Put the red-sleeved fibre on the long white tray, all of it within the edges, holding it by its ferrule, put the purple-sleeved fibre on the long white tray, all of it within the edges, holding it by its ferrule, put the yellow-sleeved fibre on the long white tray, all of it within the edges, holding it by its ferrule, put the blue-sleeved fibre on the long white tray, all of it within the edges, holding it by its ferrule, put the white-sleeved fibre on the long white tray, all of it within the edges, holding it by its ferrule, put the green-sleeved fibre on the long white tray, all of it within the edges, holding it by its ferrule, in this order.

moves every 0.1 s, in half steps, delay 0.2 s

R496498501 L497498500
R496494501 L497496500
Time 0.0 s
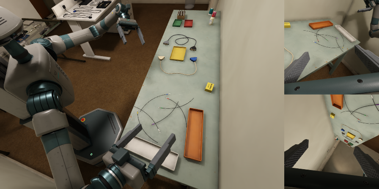C554 R501611291559533574421542544128e418661236 L477623439530542414424456452128e387639518

R496488501e500490500 L497490500e502492499
R498478501e500480500 L496480501e502482499
R498466501e500468500 L497466502e502468499
R498456501e500456500 L497456502e502458499
R496444501e502446499 L497444502e502448499
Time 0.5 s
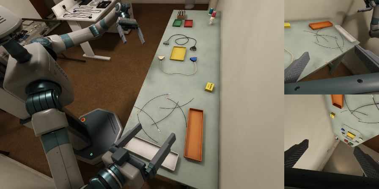C554 R501610291559533574421541544128e419660236 L477622439530542414424456452128e387637518

R496434501e503436498 L497434500e504440499
R496428501e505434496 L497430500e504436499
R496432501e504436499 L497432500e504438499
R497434500e504438499 L497434500e504440499
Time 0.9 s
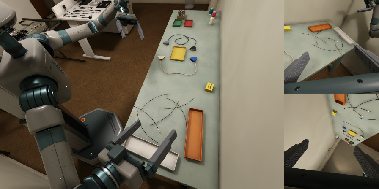C554 R501601291559533574420541544128e419653235 L477613439530542414424456452128e387630518

R498440501e502442499 L496440501e502444499
R498442501e500444500 L496444501e502446499
R497442502e500444500 L497444502e502446499
R496440501e500442500 L497440502e502444499
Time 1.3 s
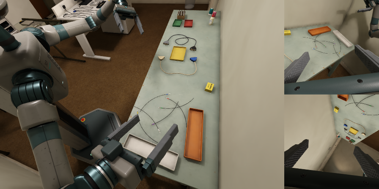C554 R501593291559533574420541544128e419643235 L477604439530542414424456452128e387620518

R496440501e500442500 L498440501e502442499
R496438501e502440499 L497438500e503442498
R497440500e502442499 L497442500e502444499
R498444501e500446500 L496446501e502448499
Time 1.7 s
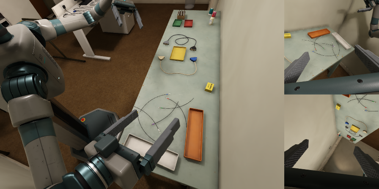C554 R501584291559533574420541544128e419634235 L477596440530542414424456452128e387612518

R498444501e501444502 L496444501e502446499
R497440502e501442502 L496440501e502444499
R496436501e500440500 L497438502e502440499
R496438501e500442500 L497440500e502442499
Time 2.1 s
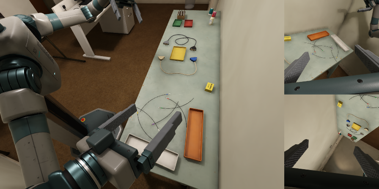C554 R502574291559533574420541544128e419625235 L477586439530542414424456452128e387603518

R496440501e500442500 L498442501e502442499
R496442501e500442500 L497442500e502444499
R496442501e500442500 L497442502e502444499
R496440501e500442500 L496440501e502444499
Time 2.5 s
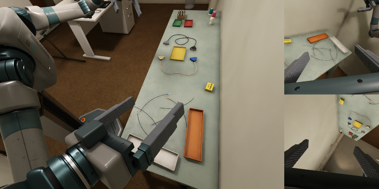C554 R501565291559533574421541544128e419616235 L477577439530542414424456452128e387594518

R496440501e500442500 L496440501e502444499
R497438502e503440500 L496440501e503442498
R497438502e503440500 L496440501e503442498
R498440501e500442500 L497440502e502442499
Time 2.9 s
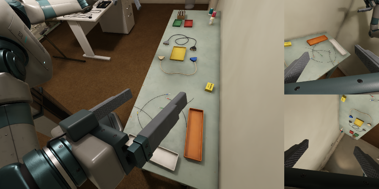C554 R501556291559533574420541544128e419608235 L477568439530542414424456452128e387585518

R497444500e498446501 L498446501e502444499
R496454501e495452504 L497454500e499450498
R496464501e495464504 L496464501e499462498
hold
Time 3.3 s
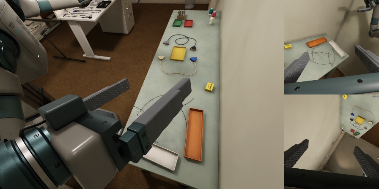C554 R501548291559533574420541544128e419599235 L477560439530542414424456452128e387576518

L497488502
hold
hold
hold
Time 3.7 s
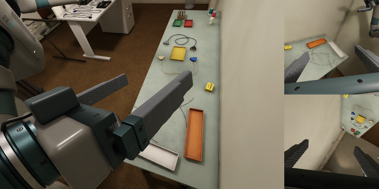C554 R501544291559533574421541544128e418594236 L477556439530542414424456452128e386571518

R496494501
hold
hold
R498506507
R501522517500500500494
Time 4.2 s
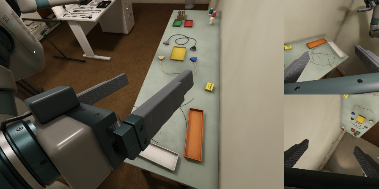C554 R501544291559533574420541544128e418594236 L477556439530542414424456452128e387571518

R505552535496500498500
R511582553490500497485
R514602566479500493500
R515610570468498492486
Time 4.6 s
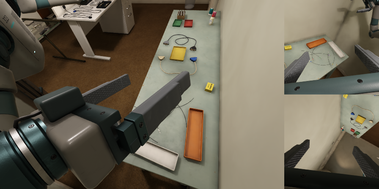C554 R502547293559534574420542544122e418596237 L477556439530542414424456452128e387571518

R515610570457496491500
R513608568451496490485
R513610568449494490500
R513608568449494490486
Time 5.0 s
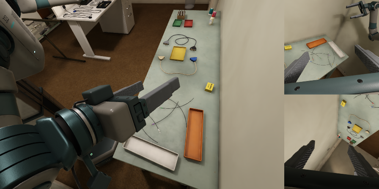C554 R505564303560541569422550537093e414602239 L477556439530542414424456452128e387571518

R515608567450492491500
R516608569449490494485
R516608569451488496500
R515606570449488497486
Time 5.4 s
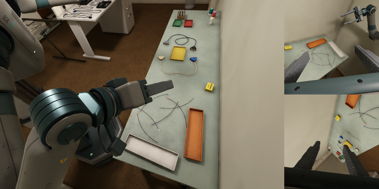C554 R508581314560556557424562520064e415599237 L477556439530542414424456452128e387571518

R513602568452488497500
R513596564455488498500
R512590557459488500494
R513586551460488501500e589482542
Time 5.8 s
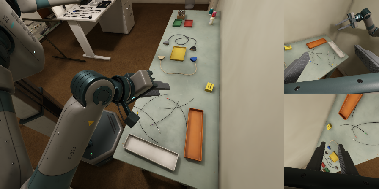C554 R511598325558568544425566497036e424590236 L477556439530542414424456452128e387571518

R513584548461488503500e584526564
R514586553460486504500
R514592563458484505500
R515600570457482506500
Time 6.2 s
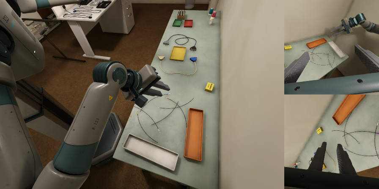C554 R513613333556577532426563478030e437585240 L477556439530542414424456452128e387571518

R516604574455480508500 L496498501
R517606576453478509500
R517606576452478510500
R517606576453478512500
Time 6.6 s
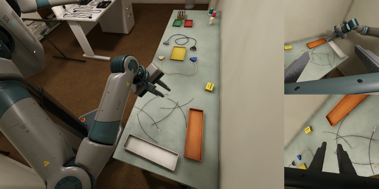C554 R516629343551584518427554458030e448597257 L477556439530542414424456452128e387571518

R517608576454478513500
R517608573456478515500
R517610573457478516500e544528636
R516612569458478518500
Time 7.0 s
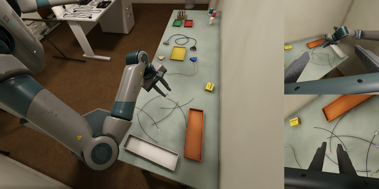C554 R519646355544590502430536438030e457606277 L477556439530542414424456452128e386571518

R515614564459478520500
R510608551465480517500
R507590535476484514500
R502564519486490508500
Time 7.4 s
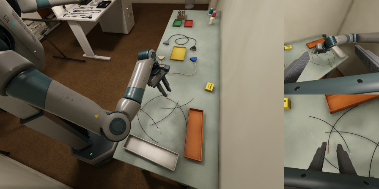C554 R522664366536592485436513424030e463611298 L477556440530542414424456452128e386571518

R499536506
R498516501
hold
hold
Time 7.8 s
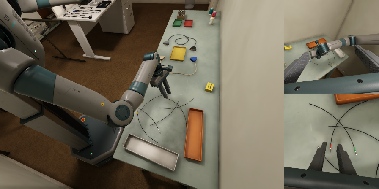C554 R523675370532592477441500419030e464613309 L477556440530542414424456452128e386571518

hold
hold
hold
hold
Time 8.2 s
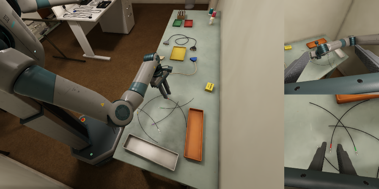C554 R523677371532592477441500419030e464613309 L477556440530542414424456452128e386571518

R496496498
hold
R496496498
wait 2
R498510501500496500490
R498524501500494500500
R498532501500492500500
R498532501500492500500
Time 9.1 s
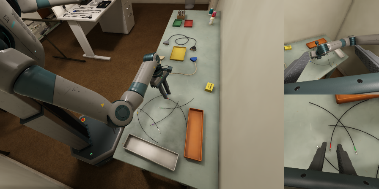C554 R523677371532592477441500419019e464613309 L477556440530542414424456452128e386571518

R498526501
R498518501
R500512500
L497498500
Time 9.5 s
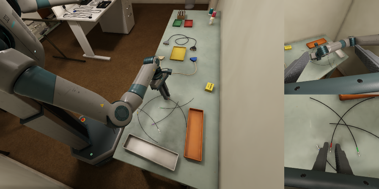C554 R523682371533592478445500417020e463615309 L477556440530542414424456452128e386571518

hold
hold
R497498500500500500480
Re505494503
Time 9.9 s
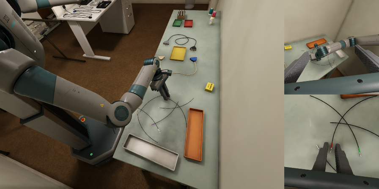C554 R523684371533592478445500416020e462615310 L477556440530542414424456452128e386571518

hold
hold
hold
hold
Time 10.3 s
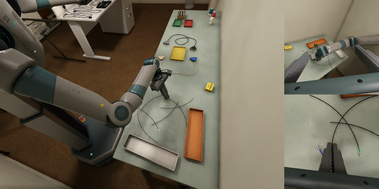C554 R523684371533592478445500416003e463615309 L477556440530542414424456452128e386571518

R495482509
R489462522
R482430542
R475404558
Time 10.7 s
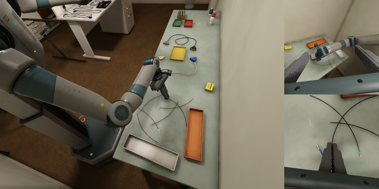C554 R523683371533592478445500416003e463615309 L477556440530542414424456452128e386571518

R464384564500494500500
R457378555500490500500e528472532
R440390512500484500500e520474487
R429412462498482501500
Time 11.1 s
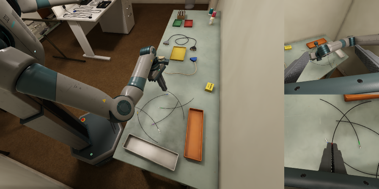C554 R519669380533592479446500416003e465613314 L477556440530542414424456452128e386571518

R422444414500480503500
R421470384500478503500
R424488369500478503500
R424496366500478503500e458474344
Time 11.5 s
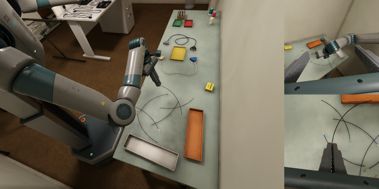C554 R509656375535592483455501411003e467610308 L477556440530541414424456452128e386571518

R426500365500478503500e454462342
R426500365498478501500e450448341
R426502365500478503500
R426500365500478503500
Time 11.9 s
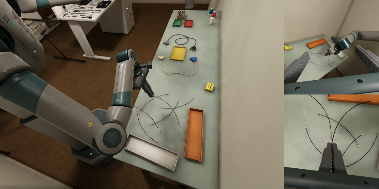C554 R498655355537592488466501406003e461607284 L477556440530542414424456452128e386571518

R427500366500478503500
R426500368500478503500
R426500368498478501500
R424498369498478501500
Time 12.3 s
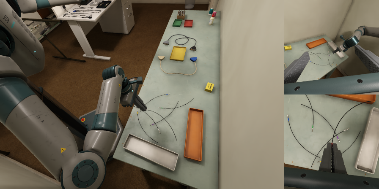C554 R487655334537593492478500403003e451595258 L477556439530542414424456452128e386571518

R425498370498478501500
R428498374500478503500
R438498393500482503500
R451496419500486503500
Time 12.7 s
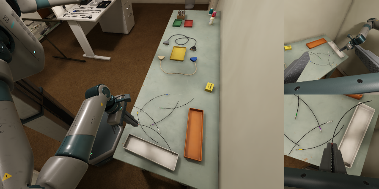C554 R476656313538592496489500401003e441573238 L477556439530542414424456452128e386571518

R469496451
hold
hold
hold
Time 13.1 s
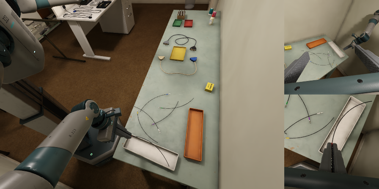C554 R469655301537593498497500400003e437549230 L477556439530542414424456452128e386571518

hold
hold
R496512498500498500500
R498530497500494500500
R499560496502488499500
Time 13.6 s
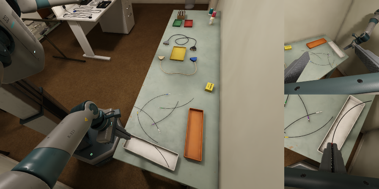C554 R469655300537593498497500400003e436547230 L477556439530542414424456452128e387571518

R499582496502484499500
R498598497502486499500
R496604498500488500500
R497590500
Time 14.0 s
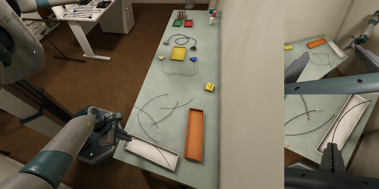C554 R469663300537593500501500400003e436551230 L477556439530542414424456452128e387571518

R496574501
R497552500
R498534501500500500510
R498518501500500500509
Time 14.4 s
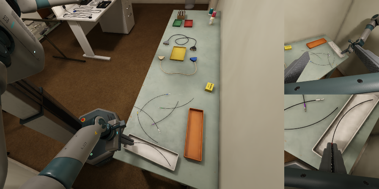C554 R469678299537593503507500400003e435563231 L477556439530542414424456452128e387571518

hold
hold
hold
hold
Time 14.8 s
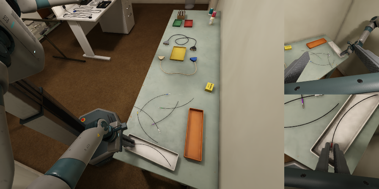C554 R469682299536593503507500400012e434567232 L477556439530542414424456452128e387571518

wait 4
R497498502
hold
hold
hold
R498480501
R500458503500500500518
R511428514500494500500
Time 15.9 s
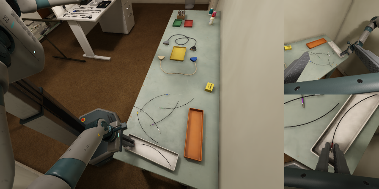C554 R469683299536593502507500400012e434567232 L477556439530542414424456452128e387571518

R528410529500488500500
R555422556500482500500
R577448577500478500500
R593478595500474500500e530574535
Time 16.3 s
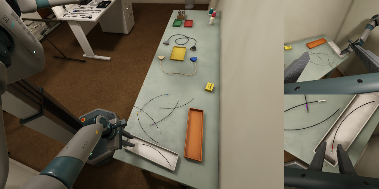C554 R470674301536593503509500400030e435561231 L477556439530542414424456452128e387571518

R600498600500474500500e537592547
R596526598500472500500
R585548588500474500500
R565558569500480500500
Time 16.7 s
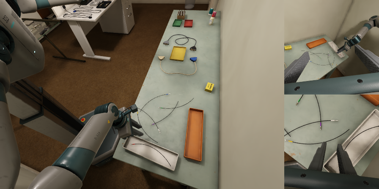C554 R483669314535593508521500402030e439568235 L477556439530542414424456452128e387571518

R543554548500486500500
R523536525
R509520511
hold
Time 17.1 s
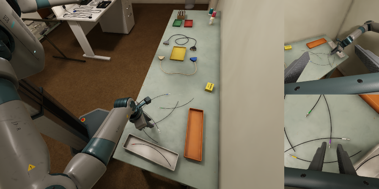C554 R495676326533594512533500406030e444582244 L477556439530542414424456452128e386571518

hold
hold
hold
R498508501499502498490
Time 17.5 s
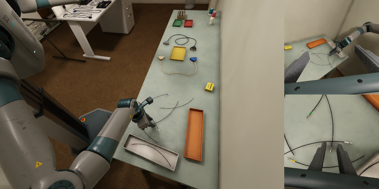C554 R497679327533593512534500406030e444585245 L477556439530542414424456452128e386571518

R497516500500504497500
R496522501
R497522500
R497516500
R498510501
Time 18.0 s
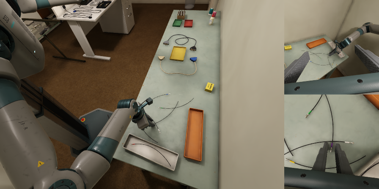C554 R497681327534593512533500406020e444586246 L477556439530542414424456452128e386571518

R498504501
hold
hold
R497498500500500500480
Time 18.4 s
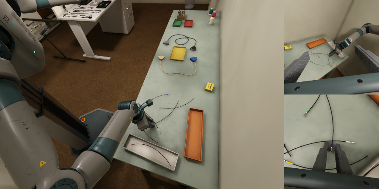C554 R497684327535593512533500405020e444588246 L477556439530542414424456452128e386571518

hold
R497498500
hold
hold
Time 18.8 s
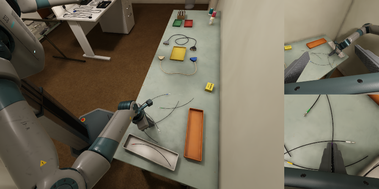C554 R497684327535593512533500405003e444588246 L477556439530542414424456452128e386571518

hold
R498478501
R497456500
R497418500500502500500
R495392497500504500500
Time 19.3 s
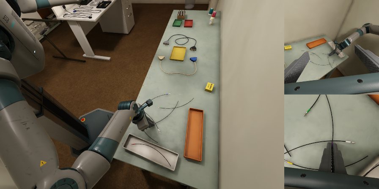C554 R497684327534593512533500405003e444588246 L477556439530542414424456452128e386571518

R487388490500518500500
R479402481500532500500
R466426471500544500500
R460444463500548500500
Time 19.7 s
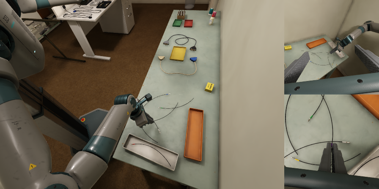C554 R496670327535593511530500405004e444580243 L477556439530542414424456452128e386571518

R452460456500550500500
R449468451498552501500
R445480449498552501500
R442486449498552501500
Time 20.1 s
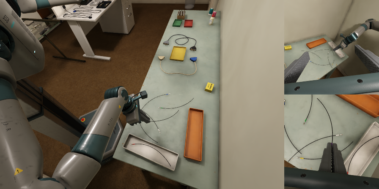C554 R491660321537593503506500400003e443575240 L477556439530542414424456452128e386571518

R442492449500552500500
R442494449500552500500
R441498448500550500500
R441500448500550500500
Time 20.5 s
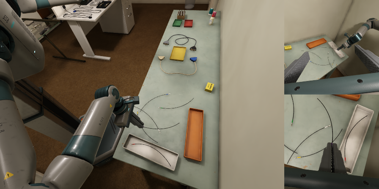C554 R483657314535593492478500402003e441573238 L477556439530542414424456452128e386571518

R441500448500550500500
R440500450500550500500
R448498457498542501500
R458500467498532501500
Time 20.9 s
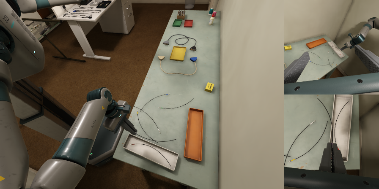C554 R474657305532593484453501412003e439570236 L477556439530542414424456452128e386571518

R473498478498520501500
hold
hold
hold
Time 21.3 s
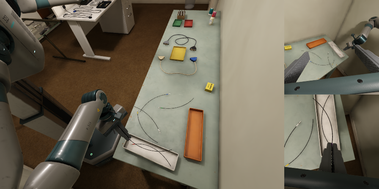C554 R467658299528593477437500423003e438569234 L477556439530542414424456452128e387571518

hold
R498512501
R498528501e503518508
R500554503
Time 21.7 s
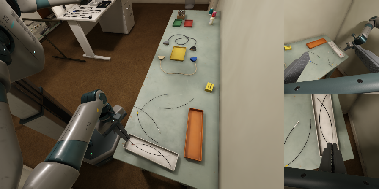C554 R467658299527593477435500424003e438568234 L477556439530542414424456452128e387571518

R500574503
R500590503
R497594502
R498582501
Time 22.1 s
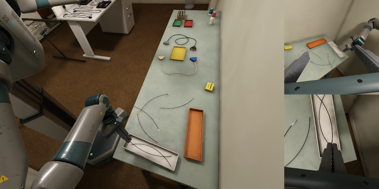C554 R467666299527593477435500424003e438572236 L477556439530542414424456452128e387571518

R497564500
R497544500
R497530500502500499510
R496516501500500500509
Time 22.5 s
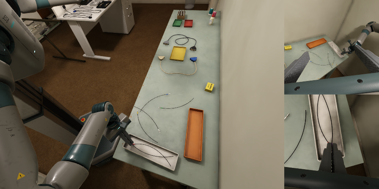C554 R467679299527593477435500424003e436581238 L477556439530542414424456452128e386571518

hold
hold
hold
hold
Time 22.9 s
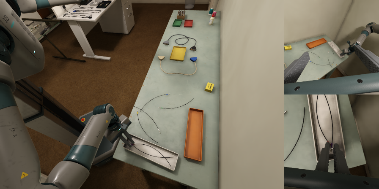C554 R467682299527593477435500424012e435584239 L477556439530542414424456452128e386571518

hold
R498480501
R498458504502502499518
R502430522502512499500
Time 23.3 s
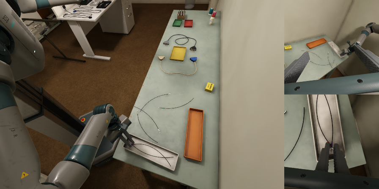C554 R467682299527593477435500424012e435584239 L477556439530542414424456452128e386571518

R503416546500524500500
R509428579500536500500
R513452607501544502500
R517478627501548502500e547638626
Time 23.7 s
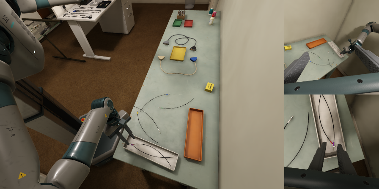C554 R467672303526593475430501429030e437582239 L477556439530542414424456452128e386571518

R517492637501552502500
R517502640501552502500e549624658
R515508638501552502500e562586655
R514528630503550500500e558562643
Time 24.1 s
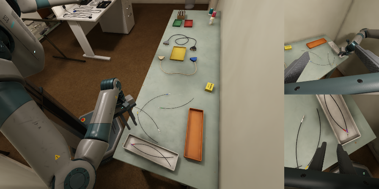C554 R470669322518594471414500449030e443601255 L477556439530542414424456452128e387571518

R511546617502548499500e542552630
R508558591502538499500
R504556563502528499500
R502538534
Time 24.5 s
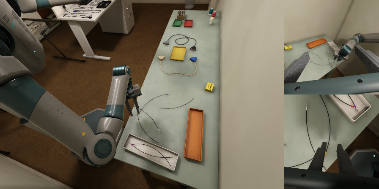C554 R472673341509594468403500474030e451613277 L477556440530542414424456452128e386571518

hold
hold
R498502501
hold
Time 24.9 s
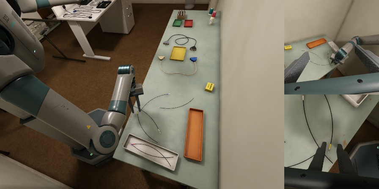C554 R473679347506594467401500483030e450619286 L477556440530542414424456452128e386571518

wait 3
R499498498
hold
hold
R500506497500500500483
R502514496500502500500
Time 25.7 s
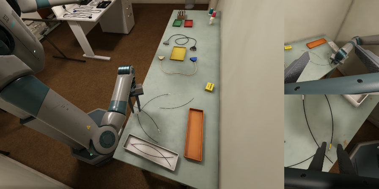C554 R473680348506594468401501483030e450619286 L477556440530542414424456452128e386571518

R502520496
R502520499
R500516500
R498512501
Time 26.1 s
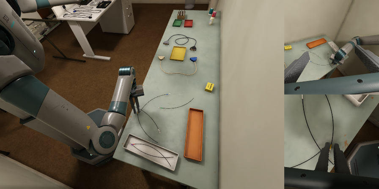C554 R474682347506594468401500484013e450619286 L477556440530542414424456452128e386571518

R497508500
R497506500
hold
R499502498501500502487
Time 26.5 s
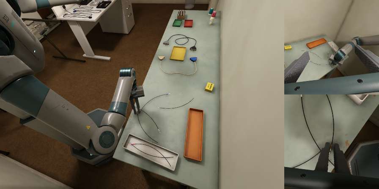C554 R474684347506594468401500484013e449620286 L477556440530542414424456452128e386571518

hold
hold
hold
hold
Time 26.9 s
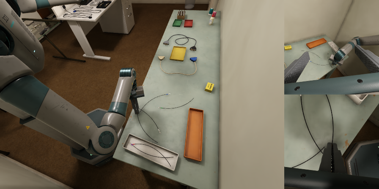C554 R473684347505595468401500484003e449620286 L477556440530542414424456452128e386571518

hold
R499482498
R499460498
R499420496499498498500e539462492
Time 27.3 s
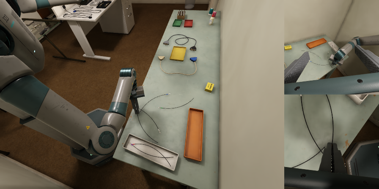C554 R474684347505595468401500484003e449620286 L477556440530542414424456452128e386571518

R498390488499494498500e569424481
R496380463499484498500e570400452
R491388428498472501500e547394421
R485416394497462502500e513400390
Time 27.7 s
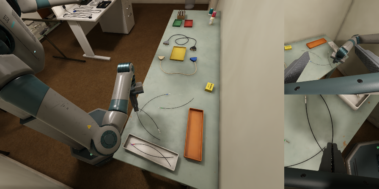C554 R474673347507595468402501482003e453615285 L477556440530542414424456452128e386571518

R482444371496456501500e485402369
R482470358496454501500
R483486353496454501500
R481496354497454500500
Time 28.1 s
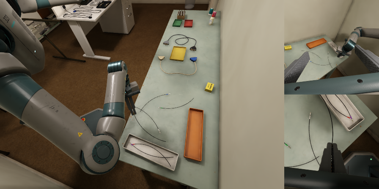C554 R472660331513594469407501463003e458599270 L477556440530542414424456452128e386571518

R483498360497454500500
R484498383497462500500
R488496410497470500500
R491498446
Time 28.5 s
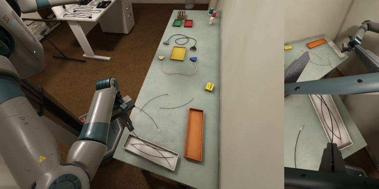C554 R470660309521594472419500442003e449581248 L477556439530542414424456452128e386571518

R494498474
hold
hold
hold
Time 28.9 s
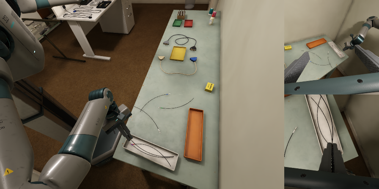C554 R469660300524593473425500434003e444569238 L477556439530542414424456452128e386571518

hold
R497514500
R498536501
R498568501502500499500
R500592503502498499500
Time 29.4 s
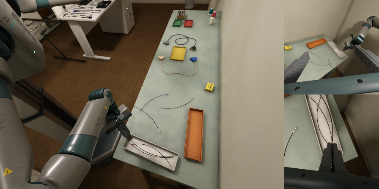C554 R469660300524593473425500434003e443569238 L477556439530542414424456452128e387571518

R498598501
R497588502
R496564501e501536517
R496542501500500500510
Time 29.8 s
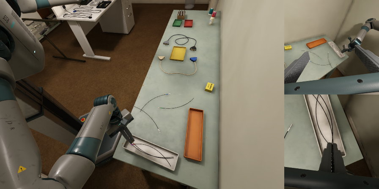C554 R469672300524593473425500433003e443576240 L477556439530542414424456452128e386571518

R497522500500500500509
R498510501
hold
hold
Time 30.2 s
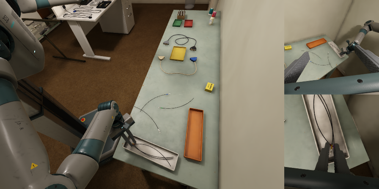C554 R469681300524593473426500433012e443581242 L477556439530542414424456452128e386571518

hold
hold
R497480500
R500460503500498500518
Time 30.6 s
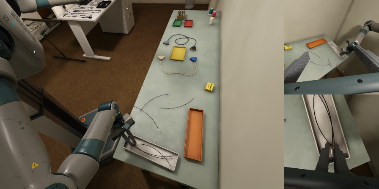C554 R469682300524593474426500433012e443581242 L477556439530542414424456452128e386571518

R512430518499492498500
R528414542499484498500
R550426570499474498500
R571448592498468497500
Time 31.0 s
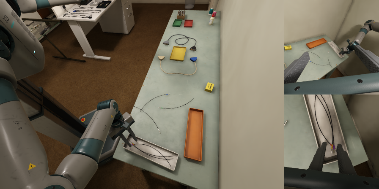C554 R470677300524593474426500432030e443579241 L477556439530542414424456452128e386571518

R581476609498464497500
R588490617498462497500e556560580
R589496621498462497500
R589498621498460497500
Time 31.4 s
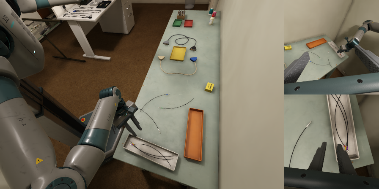C554 R479668313529593477437500422030e448582247 L477556439530542414424456452128e386571518

R587498622499460496500
R589500621499460496500
R589500621500462497500e551530593
R589500621500462497500e551522593
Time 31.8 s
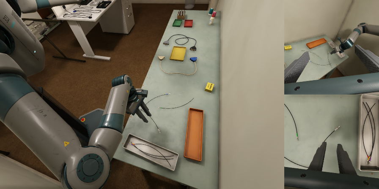C554 R493668331534592482455500411030e457590260 L477556439530542414424456452128e387571518

R589498621500462497500e549516594
R587498622501460494500e546514594
R589500621501460494500e545510595
R586504621501460494500
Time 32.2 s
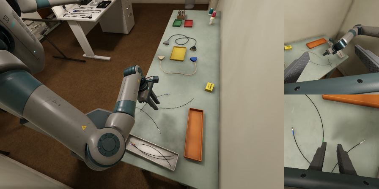C554 R507668350538592490474500403030e464595274 L477556440530542414424456452128e386571518

R582524613502462496500
R574544602502464496500
R554556577500472497500
R537554553500480497500
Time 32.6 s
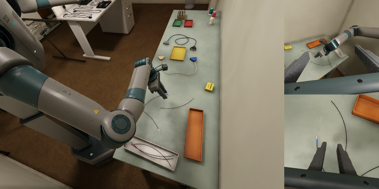C554 R521670369541591498495500400030e471596289 L477556440530542414424456452128e386571518

R517538528500488497500
hold
R500508503
hold
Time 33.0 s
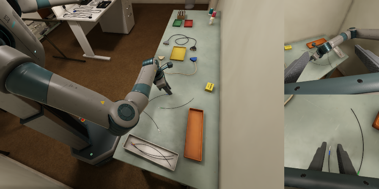C554 R528678380542591503508500400030e472600298 L477556440530542414424456452128e386571518

hold
hold
R500506500500500500490
R500516500
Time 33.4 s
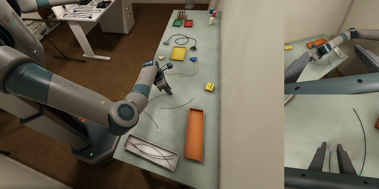C554 R528679380542591504509500400030e471600299 L477556440530542414424456452128e386571518

R499522498
R499522498
R499516498
R499512498
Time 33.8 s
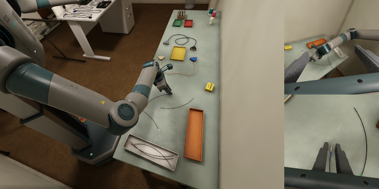C554 R529681380542591504509500400020e471601299 L477556440530542414424456452128e386571518

hold
R497502500
hold
R497498500500500500480
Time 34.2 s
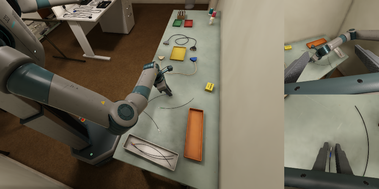C554 R529684380542591504509500400020e470602300 L477556440530542414424456452128e386571518

hold
hold
hold
hold
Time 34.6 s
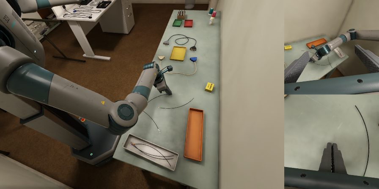C554 R529684380542591504509500400003e470602300 L477556440530542414424456452128e386571518

hold
R499478498e507486499
R499454498e513476494
R499412498e522460485
R497384490500504500500e524452479
R493370462500514500500e520446461
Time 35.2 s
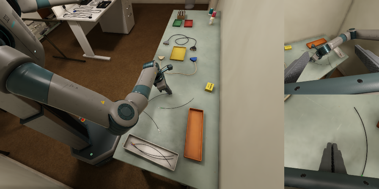C554 R529680380542591504509500400003e471601299 L477556440530542414424456452128e386571518

R488380427500524500500
R485408392500534500500
R483440363500538500500
R481468347498540501500
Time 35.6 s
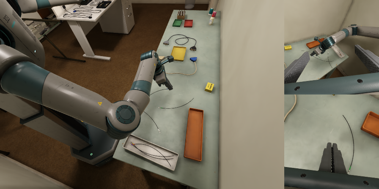C554 R528662374543590501502500400003e474593293 L477556440530541414424456452128e386571518

R480486340498540501500
R479496338498540501500e459466400
R479498338500540500500e457460401
R477500339500540500500
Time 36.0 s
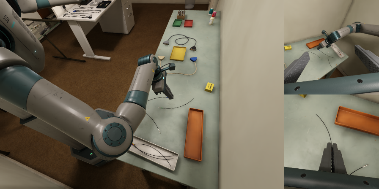C554 R526657351542591492481500402003e470588278 L477556439530542414424456452128e386571518

R474500339500540500500
R477498339500540500500
R477498339500540500500
R477498339498540501500
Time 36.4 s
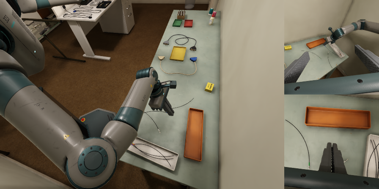C554 R522657326539591484461501408003e463582262 L477556439530542414424456452128e386571518

R476498341498540501500
R477498342498540501500
R475500346500538500500
R480498368500532500500
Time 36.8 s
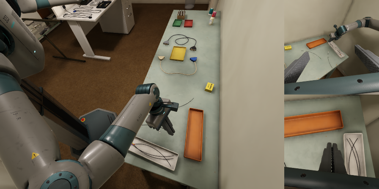C554 R520657301534591476442500419003e454573248 L477556439530542414424456452128e386571518

R483498398500524500500
R490496439
hold
hold
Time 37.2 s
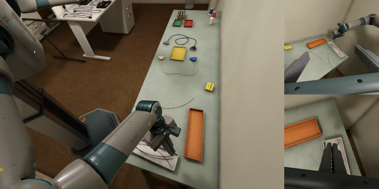C554 R517657281530591471429500429003e447564240 L477556439530542414424456452128e386571518

R498498497499502498500
hold
hold
R496496501500500500500
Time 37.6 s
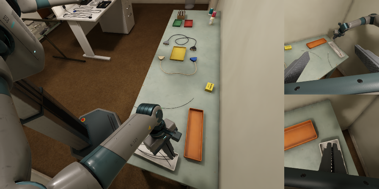C554 R517657278529591470428500431003e446563239 L477556440530542414424456452128e386571518

R497498502
R497510502
R497524502
R496552501
R496574501e512536518
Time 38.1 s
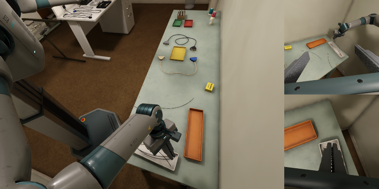C554 R517658278529591470428500431003e446563239 L477556439530542414424456452128e386571518

R496590501
R498592501
R497580502
R497564500
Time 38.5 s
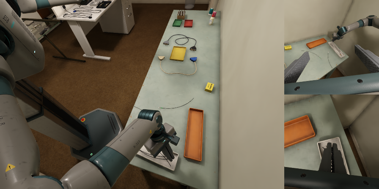C554 R517670278529591470427500431003e448568241 L477556439530542414424456452128e386571518

R498542501
R496528501500500500510
R496516501500500500509
hold
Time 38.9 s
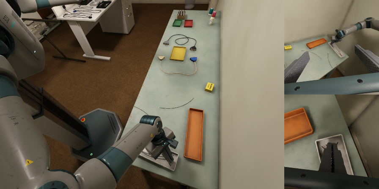C554 R517680278529591470428500431003e449574244 L477556439530542414424456452128e386571518

hold
hold
hold
hold
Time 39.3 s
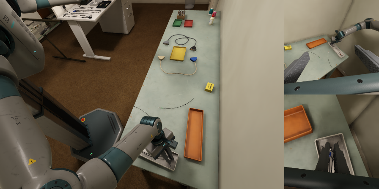C554 R516682278529591470428500431012e449575244 L477556439530542414424456452128e386571518

R498496501
hold
hold
R498478501
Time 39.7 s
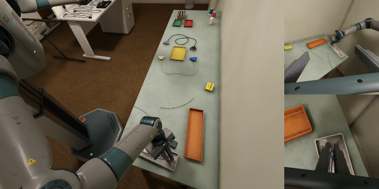C554 R516682278529591470428500431012e449575244 L477556439530542414424456452128e386571518

R497460505500500500518
R494432518500506500500
R487416538502516499500
R476426570503526500500
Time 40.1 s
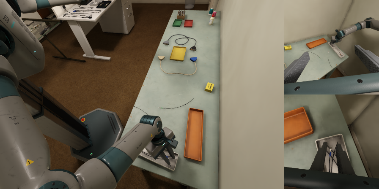C554 R516679279529591469428500431030e449574244 L477556439530542414424456452128e386571518

R469448599501532502500
R462478619502536503500
R461502628502536503500e550576583
R462528622502538503500
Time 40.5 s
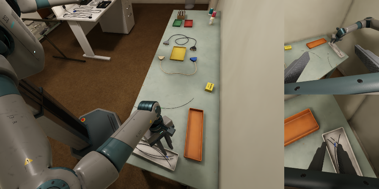C554 R513668289525591467419501441030e450573245 L477556439530542414424456452128e386571518

R465550610501536502500
R471560582501528502500
R478554556500518500500
R487536528500510500500
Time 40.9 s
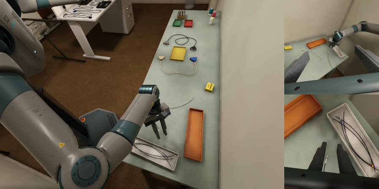C554 R508673308516592464409500458030e457585257 L477556439530542414424456452128e387571518

R493518513
R497506505
hold
hold
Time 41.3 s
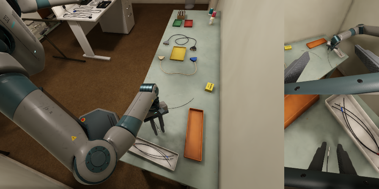C554 R506679313514592463407500464030e459593264 L477556439530542414424456452128e386571518

hold
R502506503502500499490
R505514503502502499500
R505520503
R504520502500502500500
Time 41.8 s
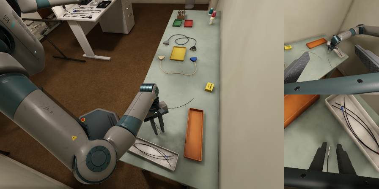C554 R506679313514592464407500464019e459593265 L477556440530542414424456452128e386571518

R501516502
R500512500
R498508501
hold
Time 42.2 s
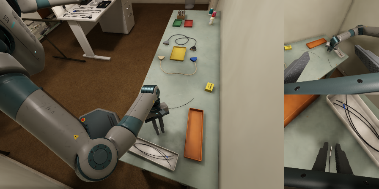C554 R507683313514592464406500465020e458595266 L477556439530542414424456452128e386571518

hold
R498500501
R498498501500500500480
hold
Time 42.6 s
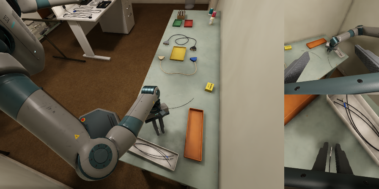C554 R507684313514592464406500465020e458596267 L477556439530542414424456452128e386571518

hold
hold
hold
hold
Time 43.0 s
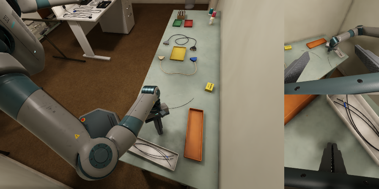C554 R507684314513592464406500465003e458596267 L477556439530542414424456452128e386571518

R497482500
R497460500
R499422498
R499394496500498500500e514450479
R505382481500488500500
R510386461500474500500
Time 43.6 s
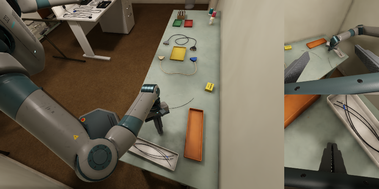C554 R507681314514592464406500465003e459594266 L477556439530542414424456452128e386571518

R519408437498462501500
R524432417498454501500
R528456404500452500500
R530474397500450500500
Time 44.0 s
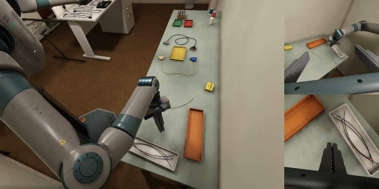C554 R509662309518592466411500455003e459583258 L477556440530542414424456452128e386571518

R532488393500450500500
R530494397499452498500
R526498410499460498500
R518498432500470497500
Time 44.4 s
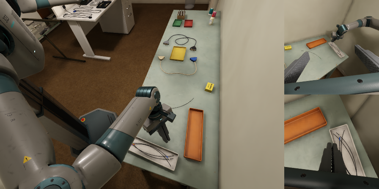C554 R514657294526592471425500433003e452570245 L477556439530542414424456452128e386571518

R510498458502482499500
hold
hold
hold
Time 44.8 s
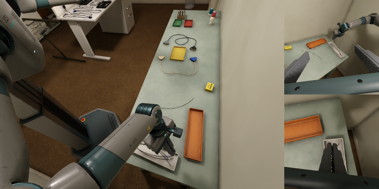C554 R518658281531592477439500421003e446561238 L477556439530542414424456452128e386571518

hold
R497508500
R497524500
R497552500498502501500
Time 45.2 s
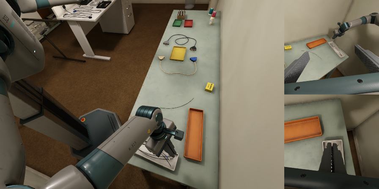C554 R518658280532592477440501420003e445560237 L477556439530542414424456452128e386571518

R497574500
R497590500499502498500
R498592501499502498500
R496580501e514546524
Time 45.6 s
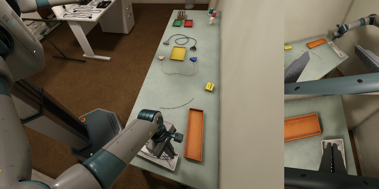C554 R518666280531592477440500420003e446564239 L477556439530542414424456452128e386571518

R496562501
R498542501
R498528501500500500510
R497516500500500500509
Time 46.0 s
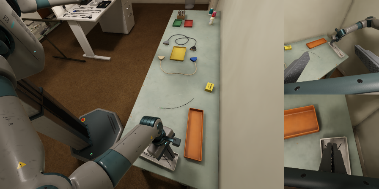C554 R518677280531592476439500421003e448571242 L477556439530542414424456452128e386571518

hold
hold
hold
hold
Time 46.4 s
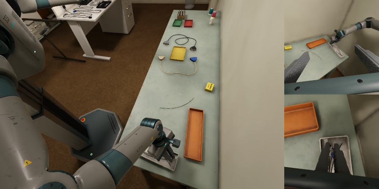C554 R518681280531592476439500421012e448573243 L477556439530542414424456452128e386571518

hold
hold
hold
hold
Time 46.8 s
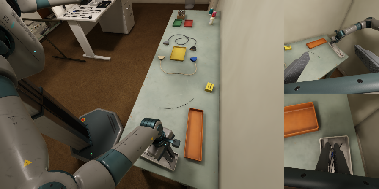C554 R518681280531592476439500421012e448573243 L477556439530542414424456452128e386571518

hold
hold
R498480501
R498458504500500500518
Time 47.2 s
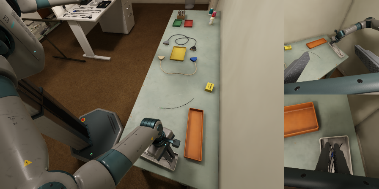C554 R518681280531592476439500421012e448573243 L477556439530542414424456452128e386571518

R497430522500494500500
R495414548500490500500
R490426584500484500500
R487450615501480502500
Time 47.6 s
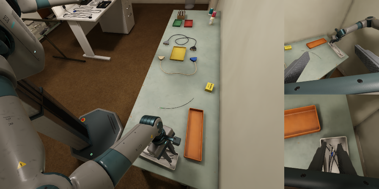C554 R518675282531592476440500420030e448571242 L477556439530542414424456452128e386571518

R486476636501476502500
R485490645501476502500
R484498648501476502500
R484500648501476502500e546562574
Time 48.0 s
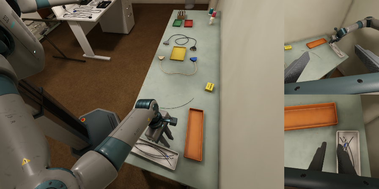C554 R516668299533592480449500414030e450572245 L477556439530542414424456452128e386571518

R484502648501476502500e546560581
R484502648501476502500e547556585
R484504648501476502500
R484508648501476502500
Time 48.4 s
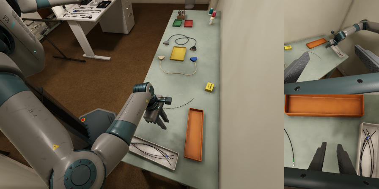C554 R514668321534593485460500408030e457581255 L477556439530542414424456452128e387571518

R484528638501476502500
R487546625500476500500
R488558594500482500500
R490556564500486500500
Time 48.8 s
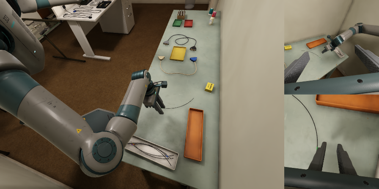C554 R512671344535593490473500404030e463590269 L477556440530542414424456452128e386571518

R495538535
hold
hold
hold
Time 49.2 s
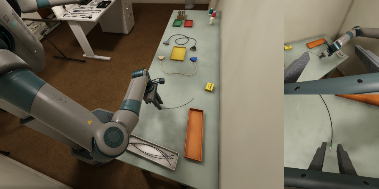C554 R511679354535593492480500402030e464598278 L477556440530542414424456452128e386571518

hold
R497508500500500500490
R498518497500502500500e502502506
R498524497
R499522498
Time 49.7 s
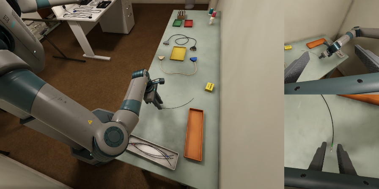C554 R511680354535593493480500402023e464599279 L477556440530542414424456452128e386571518

R500516500
R497510500
R497504500
hold
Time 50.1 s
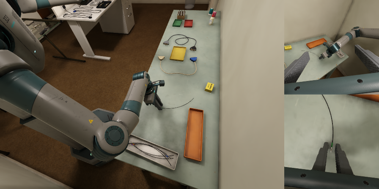C554 R511683354535593492479500402020e464599280 L477556440530542414424456452128e386571518

R497500500
R497500500500500500480
hold
hold
hold
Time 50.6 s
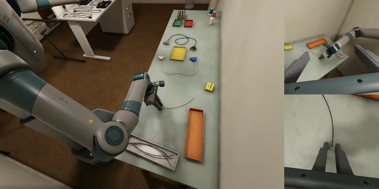C554 R511684354535593493479500402017e464600280 L477556440530542414424456452128e386571518

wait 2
R499482498
R499460498
R499422498
R495392497500502500500
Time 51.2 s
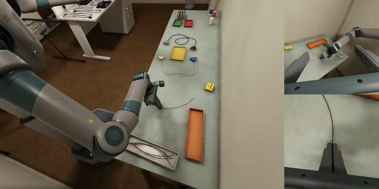C554 R511683354535593492479500402003e464600280 L477556440530542414424456452128e386571518

R481378479500510500500
R464380457500520500500e507450461
R444404430500528500500e494452444
R427432408498532501500
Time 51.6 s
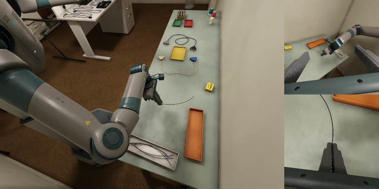C554 R510668353535593492477500403003e466595277 L477556440530542414424456452128e386571518

R414460392498536501500
R408480384498536501500
R404492382498538501500
R404498382498538501500
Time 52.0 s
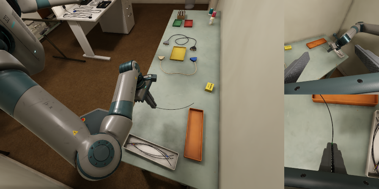C554 R499657339533593487461501408003e463588266 L477556440530542414424456452128e386571518

R404500382500538500500
R404502382500536500500
R405500384500536500500
R407500390498534501500
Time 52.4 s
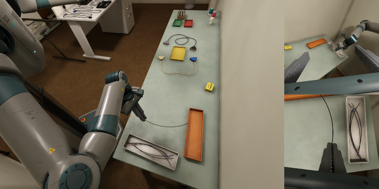C554 R485657321530593480443501418003e455582253 L477556439530542414424456452128e386571518

R421500407498528501500
R440500428498522501500
R464498457
R480498478
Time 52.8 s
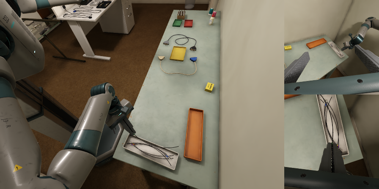C554 R472657304526593475430501428003e446572241 L477556439530542414424456452128e386571518

hold
hold
hold
hold
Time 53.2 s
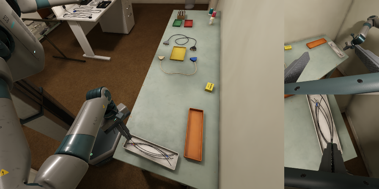C554 R469658300525593474427500431003e443567238 L477556439530542414424456452128e387571518

R498510501
R497524502
R497550502e506526511
R496570501500498500500
R497584500
R496588501
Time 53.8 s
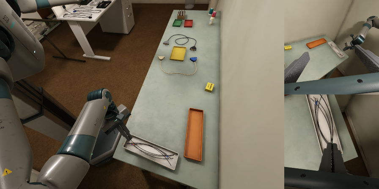C554 R469660300525593474427500431003e443569238 L477556439530542414424456452128e387571518

R497576500
R496560501
R498542501
R497528502502500499510
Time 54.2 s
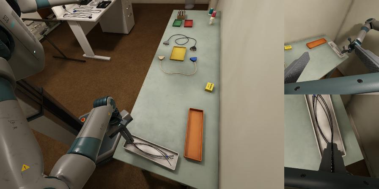C554 R469674300524593474428500431003e443576241 L477556439530542414424456452128e386571518

R497514500500500500509
R497506500
hold
hold
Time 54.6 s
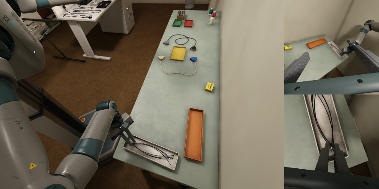C554 R469680300525593474428500431012e443579242 L477556439530542414424456452128e386571518

hold
R498476501
R497452500500500500522
R497412500
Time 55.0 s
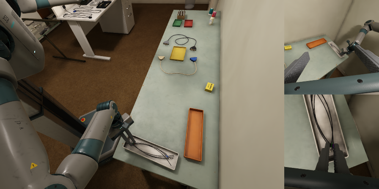C554 R469680300525593474428500431012e443580242 L477556439530542414424456452128e386571518

R497380500500500500540
R498356501500500500540
R497350500500500500517
R497370500
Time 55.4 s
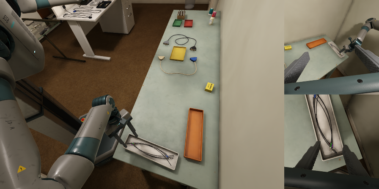C554 R468667300525593474428500431074e443574240 L477556439530542414424456452128e386571518

R497398500
R497436500
hold
hold
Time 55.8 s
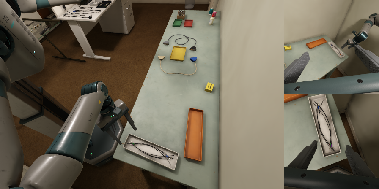C554 R468648300525594475428500431080e443562236 L477556439530542414424456452128e386571518

R497494500
hold
hold
hold
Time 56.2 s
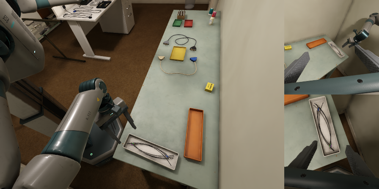C554 R468645300524594474428500431080e443560236 L477556439530542414424456452128e386571518

hold
hold
hold
hold
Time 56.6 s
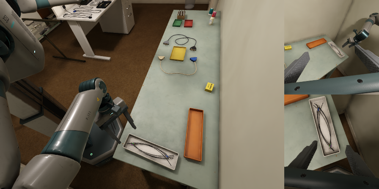C554 R468645300524594474428500431080e443560236 L477556439530542414424456452128e387571518

hold
hold
hold
hold
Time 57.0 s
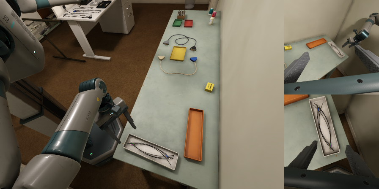C554 R468645300524594474428500431080e443560236 L477556439530542414424456452128e387571518

done
